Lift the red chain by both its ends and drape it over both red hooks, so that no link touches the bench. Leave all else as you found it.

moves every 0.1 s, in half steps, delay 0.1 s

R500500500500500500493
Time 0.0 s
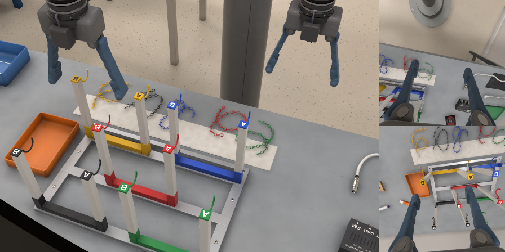C548 R450649405500600500594500467124e520608443 L558670433500600500594500467124e629610477

R502498502 L498500498500502500500
R510494506502504498473 L493502497498506502500
R521488512503508497500 L485506495497514507500
R535482521507512494460 L475510491494522510491
R549480528508516492472 L464516487491530514500
R561480536512520491463 L455520483489538517485
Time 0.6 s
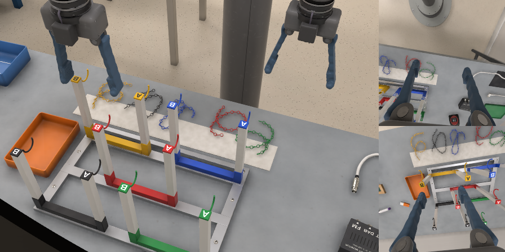C548 R452647406501600501593499464079e522607443 L556670433497600499592502462115e629612477

R569488542514522489500 L447520481488542521500
R575500545514522489470 L445522482488544521482
R578512546514524489500 L445522482486546521500
R580526546514524489491 L445522482486546521481
R580536546516524488500 L444522480486546521500
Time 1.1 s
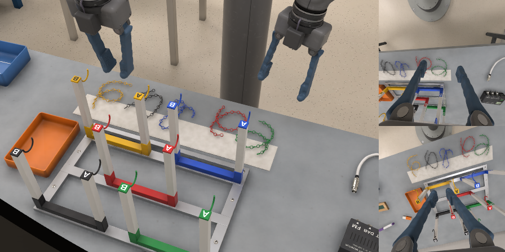C548 R465645414508599508587497451023e531602447 L547674429484599495578509438082e626623479

R582548545515524486500 L445522482486546521500
R566542539512520489500e541502528 L456518485490538519500
R543530525e531478518 L471510490492524512500
Re519452510
Re509438504
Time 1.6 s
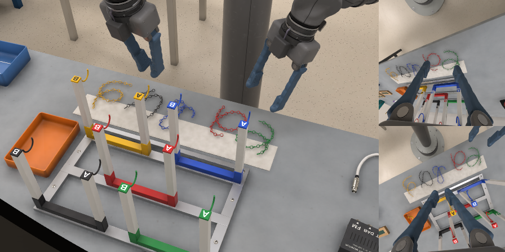C548 R479653422517597514579495438017e540603453 L537678426470595494556513418065e621632481

Re505438503
Re501428504
Re499420504
Re495412507
Re490410508
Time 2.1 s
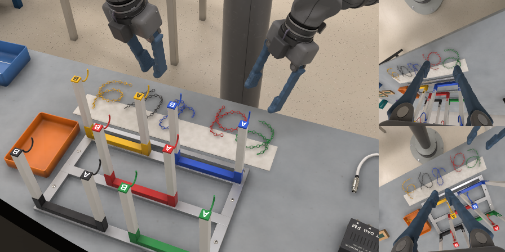C548 R480654423518597515578495438017e541590454 L537678426469595494555512417065e621632481

Re486410509
Re479408509
Re474408510
Re468408511
Re462410513
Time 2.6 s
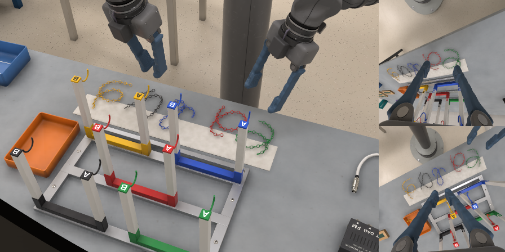C548 R480654422518597515578495438017e538572455 L537678426469595494555512417065e621632481

Re456410514
Re450412515
R504502501502502500500e446418514 L498502500500502500482
R525518513503506497500e468448511 L485506495497512505500
R549540526509514494500e495486507 L469512490492526512465
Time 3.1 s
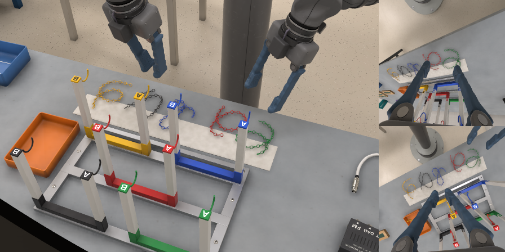C548 R480654423518597515578495438017e529555458 L537678426469595494555512417065e621632481

R570562538510520492500e523518501 L454518486490538519500
R579574544512524489500e534536498 L449520483488544521462
R582580545514524489500e536546496 L445522483488546521500
R584580545514524489500e536550496 L445522483486546521497
R583580543514524489500e534552497 L445522483486546521500
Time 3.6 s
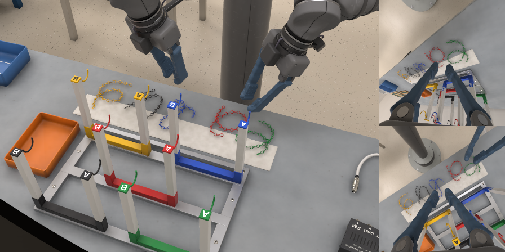C548 R492664429525595519570496428017e532557458 L529681423458591497533512406020e615637482

R585580543513524487500e534552497 L445520482486546521500
R583578541513526487500e530552497 L445520483486546521500
R582574539512524487500e529550500 L445520483486546521500
R578566536512524489500e527546500 L449518485488542521500
R569554532510520490500e523538501 L454518488488538519500
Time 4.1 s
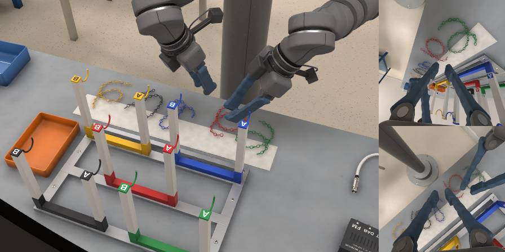C548 R508680437536591522557498418017e538567457 L518685420446584505501507400017e604640482

R552540523508516492500e513526501 L465514489491530514500
R539528518507512494500e502512498 L474510493492520510500
R523516509 L485504495495512505500
hold
hold
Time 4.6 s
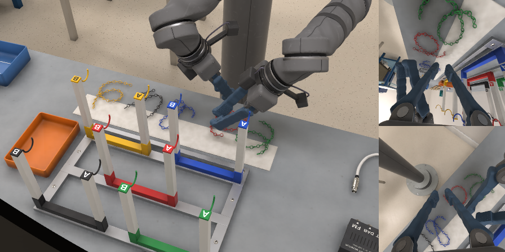C548 R518688442543587523548500412017e541572458 L511688418440579512480501402017e594637482

hold
hold
R500508498 L500510500
R500518498 L502520498
R499534494 L499536496
R499546494 L499546494
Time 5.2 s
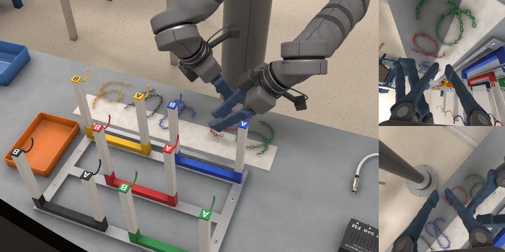C548 R519690442543587523547500412017e541572457 L511689418440579513480500402017e593637482

R501550494 L497550495
R499548496e493534485 L497546497
R502536498 L500536498
R500526498 L500526500
L500514500
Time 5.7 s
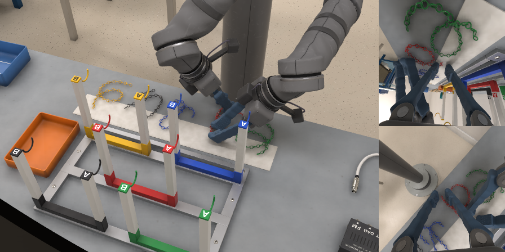C548 R519698441543587523547500412017e540579454 L511698417440579513479500402017e589638482

hold
R500512500500500500483 L500510500500500500491
L500510500500500500491
L500510500500500500491
hold
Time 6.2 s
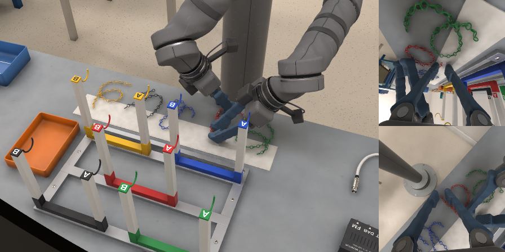C548 R519698441544587522547499412017e539580454 L511698417440579513479500402009e589638483

L500508498500500500495
hold
hold
hold
hold
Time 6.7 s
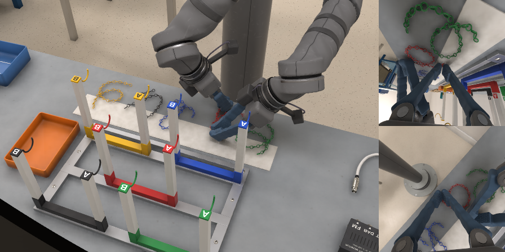C548 R519699441543587523547500412000e539580454 L511698417439579513479500402002e588638483

hold
hold
hold
hold
hold
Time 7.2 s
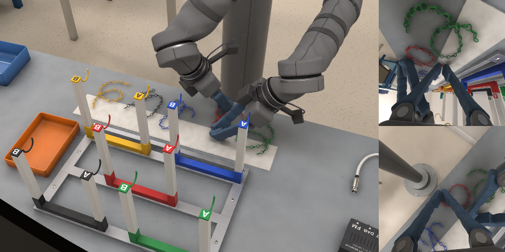C548 R519699441543587523547500412000e539580454 L511698417440579513479500402002e588638483

hold
hold
hold
hold
hold
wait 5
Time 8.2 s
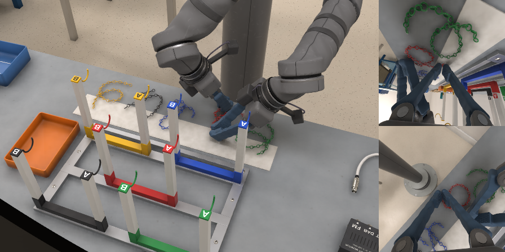C548 R519699441543587523547500412000e539580454 L511698417440579513479500402002e588638483

hold
hold
hold
hold
hold
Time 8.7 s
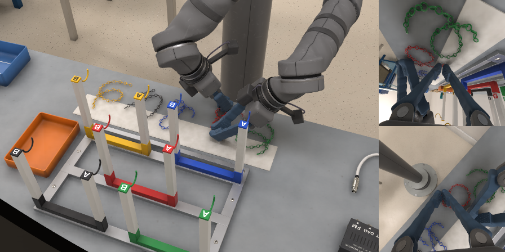C548 R519699441543587523547500412000e539580454 L511698417440579513479500402002e588638483

hold
hold
hold
hold
hold
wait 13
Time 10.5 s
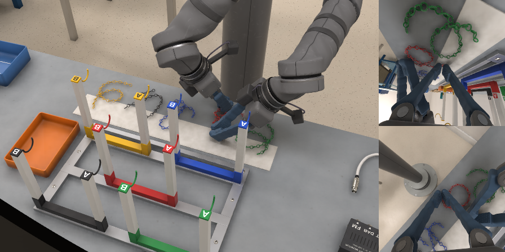C548 R519699441543587523547500412001e539580454 L511698417440579513479500402003e588638483

hold
hold
hold
hold
hold
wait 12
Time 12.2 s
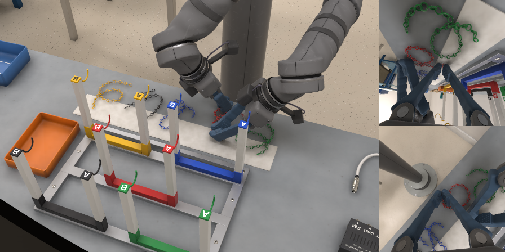C548 R519699441543587523547500412001e539580454 L511698417440579513479500402003e588638483

hold
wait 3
R498494500 L500498500
R496482501 L500488500
R492462502 L502466500
R488446501 L504448501
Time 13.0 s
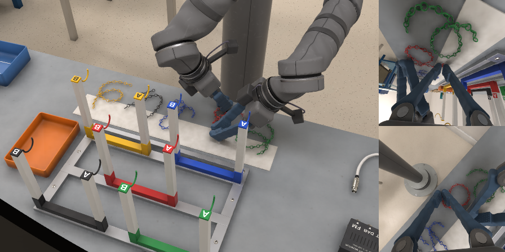C548 R518698441543587523547500412001e539580454 L511698417440579513479500402003e589638483

R488444501 L504444499
R490456500 L504456501
R494472501 L502472500
R498486500
L500494500
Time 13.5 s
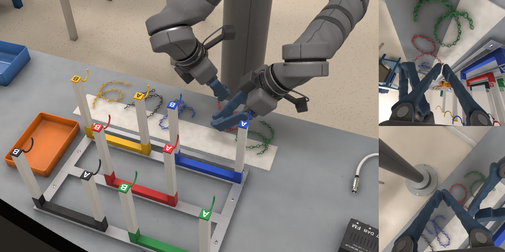C548 R517689441543587523547500412001e539573456 L512689417440579512479500402003e592637482

hold
hold
hold
hold
hold
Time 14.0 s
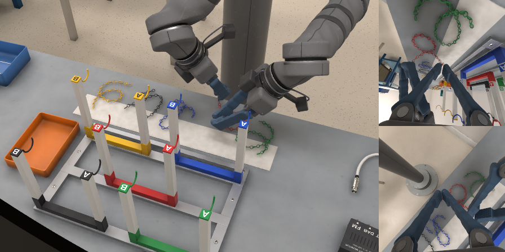C548 R517689441543587523547500412001e539573456 L512689417440579513479500402003e592637482

hold
hold
hold
hold
hold
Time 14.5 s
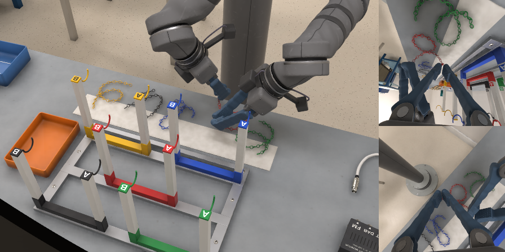C548 R517689441543587523547500412001e539573456 L512689417440579513479500402003e592637482

hold
hold
hold
hold
hold
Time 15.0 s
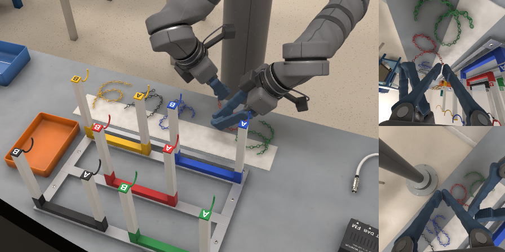C548 R517689441543587523547500412001e539573456 L512689417440579513479500402003e592637482

hold
hold
hold
hold
hold
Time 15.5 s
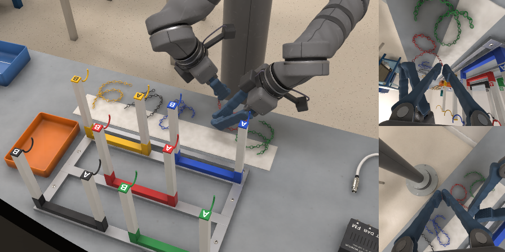C548 R517689441543587523547500412001e539573456 L512689417440579513479500402003e592637482

hold
hold
hold
hold
hold
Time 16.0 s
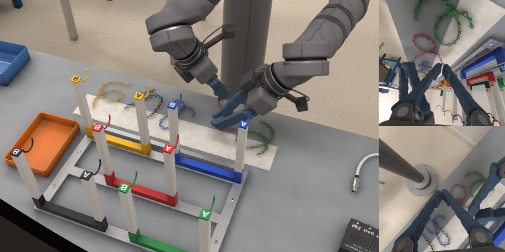C548 R517689441543587523547500412001e539573456 L512689417440579513479500402003e592637482

hold
hold
hold
hold
hold
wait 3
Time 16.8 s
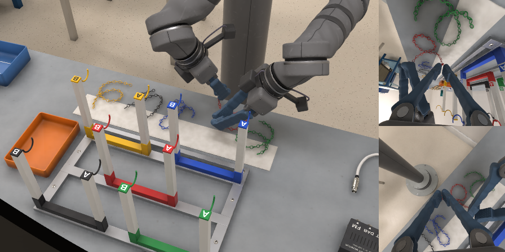C548 R517689441543587523547500412001e539573456 L512689417440579513479500402003e592637482

hold
hold
hold
hold
hold
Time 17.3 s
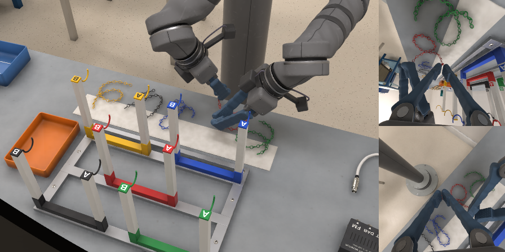C548 R517689441543587523547500412001e539573456 L512689417440579513479500402003e592637482

hold
hold
hold
hold
hold
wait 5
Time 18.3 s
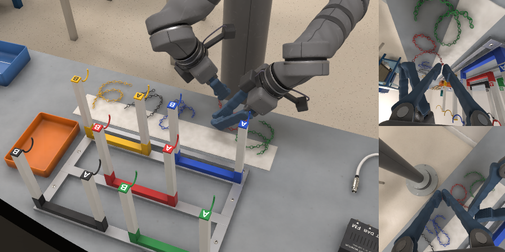C548 R517689441543587523547500412001e539573456 L512689417440579513479500402003e592637482

hold
hold
hold
hold
hold
hold
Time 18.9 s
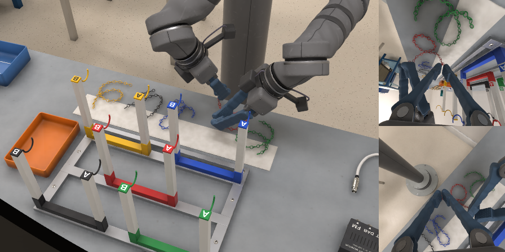C548 R517689441543587523547500412001e539573456 L512689417440579513479500402003e592637482

hold
R498492500 L500492498
R497482503498498502500e499480506 L501482496498498498500
R487464507497494503500 L510466490491496498500
R478450511495490503500 L521454483487492497500
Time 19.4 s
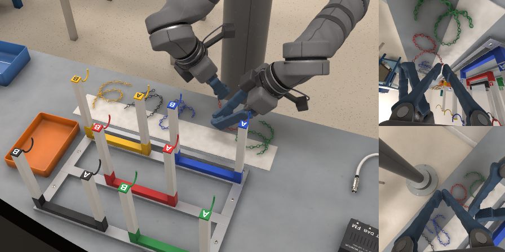C548 R516688441543587523547500412001e539572456 L512688417440579512480500402003e593637481

R458434515491486506500e490434521 L538438477481490498500
R441424519487482507500e470412521 L551426472477486497500
R422416519484478510500e460402523 L567416469470484496500
R409412516482474510500e456406524 L572412466466482495500
R401412506480470513500e461416527 L566410465464482494500
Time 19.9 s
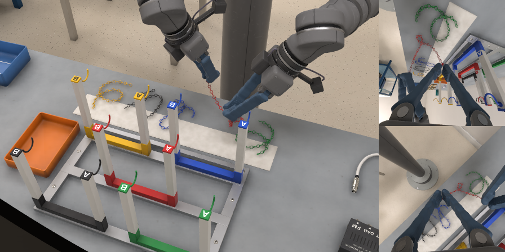C548 R508676444538590520555496417001e536559460 L519676413441581497487487402003e604638481

R398410494480466513500e463424529 L554410466464482494500
R400410475479464515500e466430530 L531406464464482494500
R403408460477464515500 L513404464464482494500
R406406447475462516500 L494402464464482494500
R408404438473462516500e466444530 L484402465464480494500
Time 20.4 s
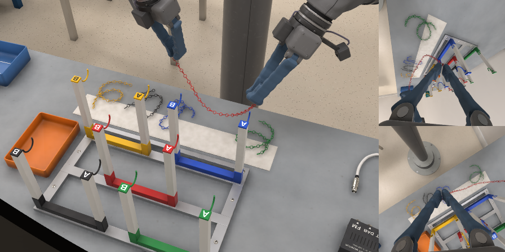C548 R489658442526596513572490432001e528543465 L528658406447579471497464407003e617636482

R409404432473460516500e461448529 L477402462464480496500
R411410430473462516500e459450526 L473406461464480496500
R410422426473462516500 L465418454464480494500
R409436420473462516500 L455434446464480494500
R407458414473460516500 L444454433461480492500
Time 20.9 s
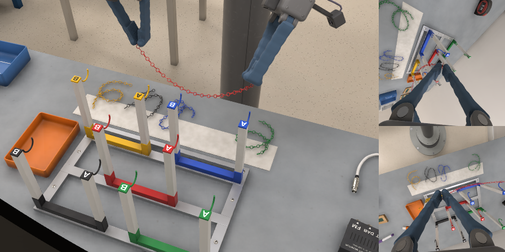C548 R472640429514599501588488455001e521533471 L524640398455572446507443418003e614629478

R405478406473462516500 L436476422459480493500
R407500404473462516500 L428496414459480493500
R411514405473464516500 L423510411460480495500
R422520415476468513500e431510468 L428516416464482496500
R435520426480474513500e437510473 L437518428468484495500
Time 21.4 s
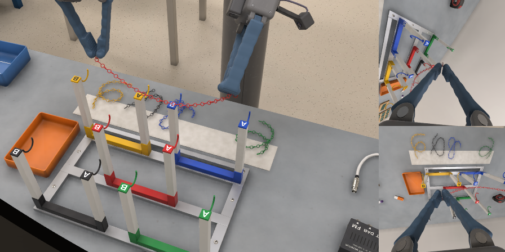C548 R454636411506599486598491481001e508532466 L512635383467558425514424436003e599625476

R451516445484482510500 L453514447474488495500
R467512462487488507500 L467510464483492498500
R481506478 L483506479489496498500
hold
R497502495498498500500
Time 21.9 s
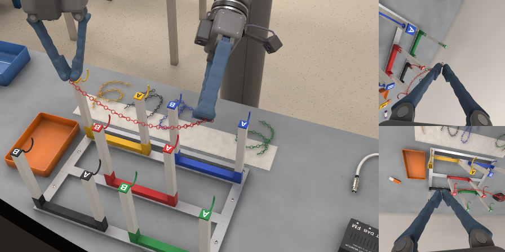C548 R444639401503597477600496495001e499534462 L503637373475545415516415450003e585623477

hold
R500500500
hold
hold
hold
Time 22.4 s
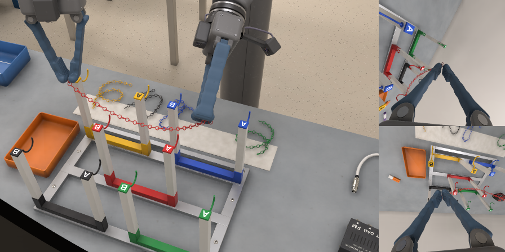C548 R444639400503597476600496496001e498534462 L503637372475545414516414451003e585623477

hold
hold
hold
hold
hold
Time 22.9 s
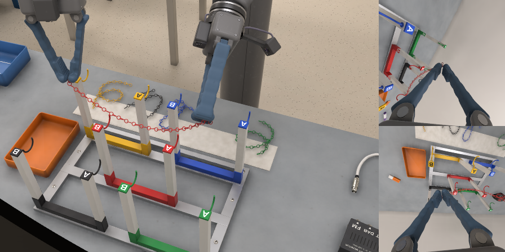C548 R444639400503597476600496496001e498534462 L503638372475545414516414451003e585623477

hold
hold
hold
hold
hold
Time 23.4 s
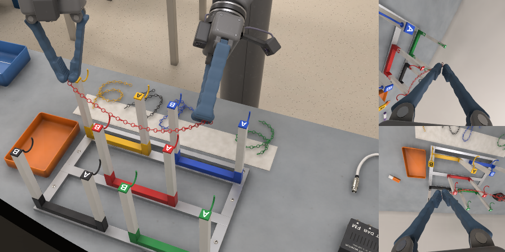C548 R444639400503597476600496496001e498534462 L503638372475545414516414451003e585623477

hold
hold
hold
hold
hold
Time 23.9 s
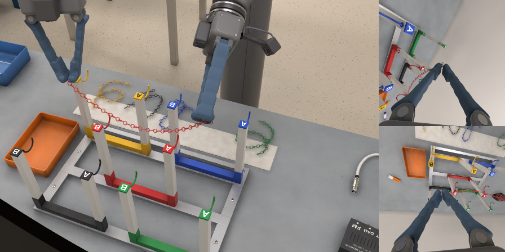C548 R444639400503597476600496496001e498534462 L503638372475545414516414451003e585623477

hold
hold
hold
hold
hold
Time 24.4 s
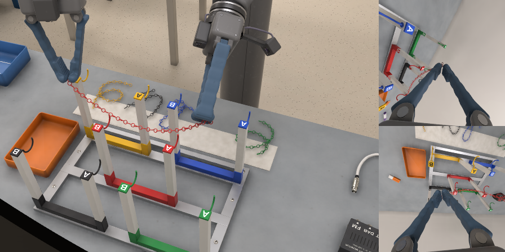C548 R444639400503597476600496496001e498534462 L503638372475545414516414451003e585623477

hold
hold
hold
hold
hold
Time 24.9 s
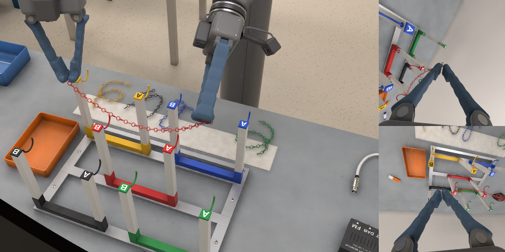C548 R444639400503597476600496496001e498534462 L503638372475545414516414451003e585623477

hold
hold
hold
hold
hold
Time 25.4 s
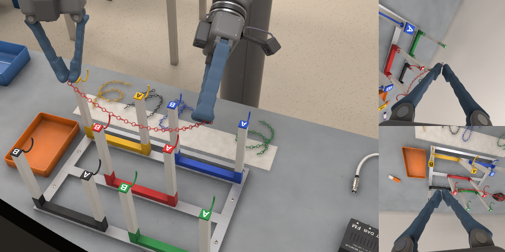C548 R444639400503597476600496496001e498534462 L503638372475545414516414451003e585623477

hold
hold
hold
hold
hold
hold
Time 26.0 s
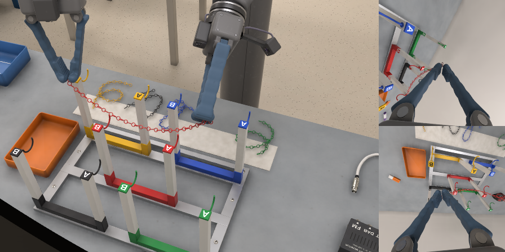C548 R444639400503597476600496496001e498534462 L503638372475545414516414451003e585623477

hold
hold
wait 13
R500508500 L500508500
R500518500498498502500 L500518500
R500536500 L500536500e504506501
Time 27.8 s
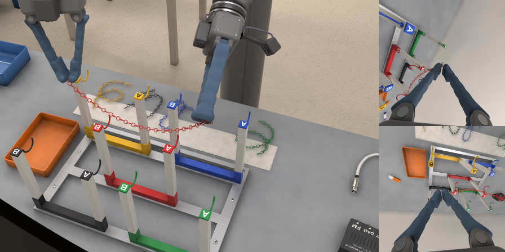C548 R444639400503597476600496496001e498534462 L503638372475545414516414451003e585623477

R500552500497498503500 L500552500500498500500e506504501
R500568500 L502570500e507510503
R500580500498498500500 L502580500
R502586500 L500586502
R508586500e477532472 L497584507e498524509
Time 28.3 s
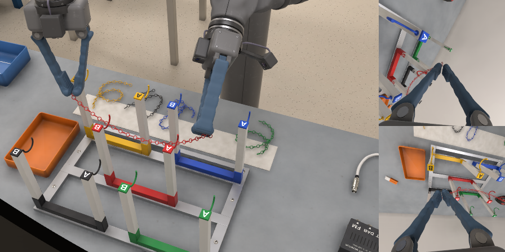C548 R444649400502597475600498497001e496537458 L503648372476544414516414451003e585625478

R516584500e484532475 L494576511e501516506
R525578501e502538473 L494570518e501516506
R535574500e532550468 L491562523e500520508
R541570499e556562467 L489558525e500518508
R543566499e567566469 L488552527e499516506
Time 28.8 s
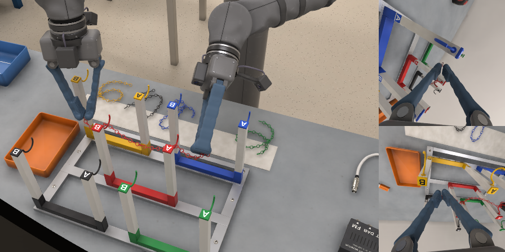C548 R447665400502597474600497498001e495545453 L502662375476544414516414451003e585630480

R539558500e566566473 L488546527e499510504
R531546499e553554482 L490536521e501508504
R522534499e540542487 L493524516
R514520499 L496514509
hold
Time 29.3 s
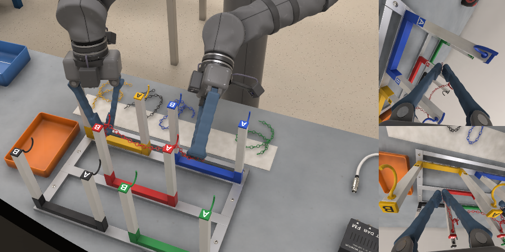C548 R454676400502597474600498498001e506556447 L500671379476544414516414451003e585632481

hold
hold
hold
hold
hold
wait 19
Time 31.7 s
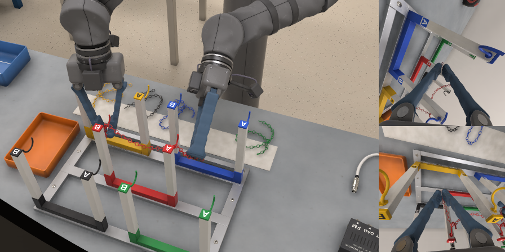C548 R455677400502597474600497498001e507558447 L499672380476545414516414451003e585632481

hold
hold
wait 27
R500500500500500500514 L500500500500500500512
hold
hold
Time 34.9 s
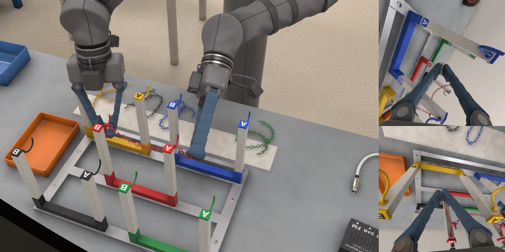C548 R455677400502597474600497498001e507558447 L499672380476545414516414451003e585632481

hold
hold
hold
hold
R497494503e506500501 L504494499
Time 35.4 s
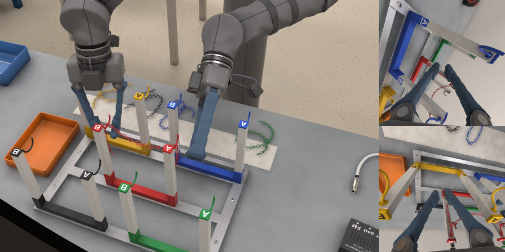C548 R455677400502597474600497498015e507558447 L499672380476545414516414451015e585632481

R491484504e511502502 L510486498
R484466510e518496506 L522468497
R479448515 L532452497
R474422520 L536430498
R475404526 L539414502
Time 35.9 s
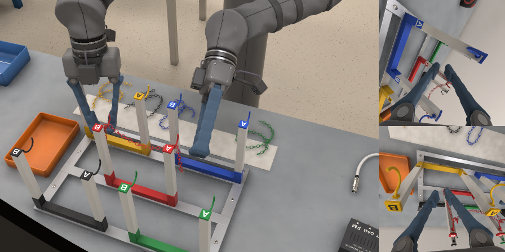C548 R453673401502597474600498498015e509557448 L502668379476545414516414451015e588631480

R476388530 L536398504
R481380533500500500500e505424550 L535392509e549456481
R482380531e506426554 L532392507
R484388530e505432552 L528400508
R487410523e505450542 L522418507
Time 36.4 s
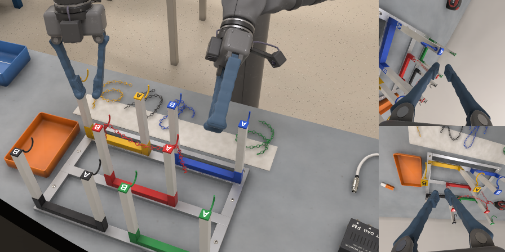C548 R448652406502596473600498498015e510544456 L509649380476545414516414451015e598625476

R492434518e503464530 L515440505
R494460511 L509464504
hold
hold
hold
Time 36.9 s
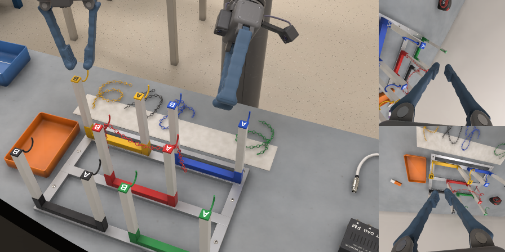C548 R447639410502596474600498498015e511537462 L512638381476545414516414451015e602619475

hold
hold
hold
hold
hold
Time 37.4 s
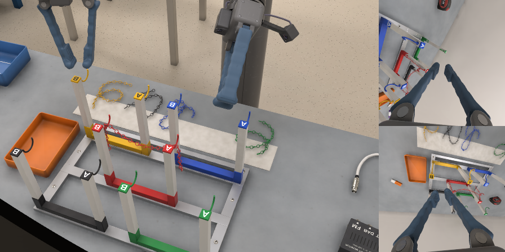C548 R447639410502597474600498498015e511537462 L512637381476545414516414451015e602619475

hold
hold
hold
hold
hold
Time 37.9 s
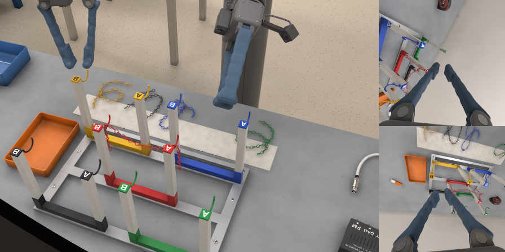C548 R447639410502597474600498498015e511537462 L512638381476545414516414451015e602619475

hold
hold
hold
hold
hold
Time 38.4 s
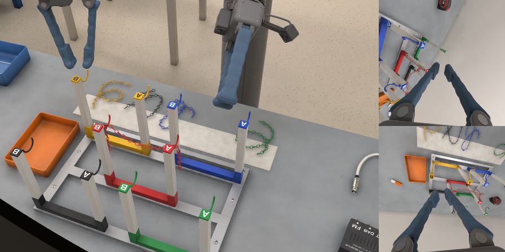C548 R447639410502597474600498498015e511537462 L512638381476545414516414451015e602619475

done
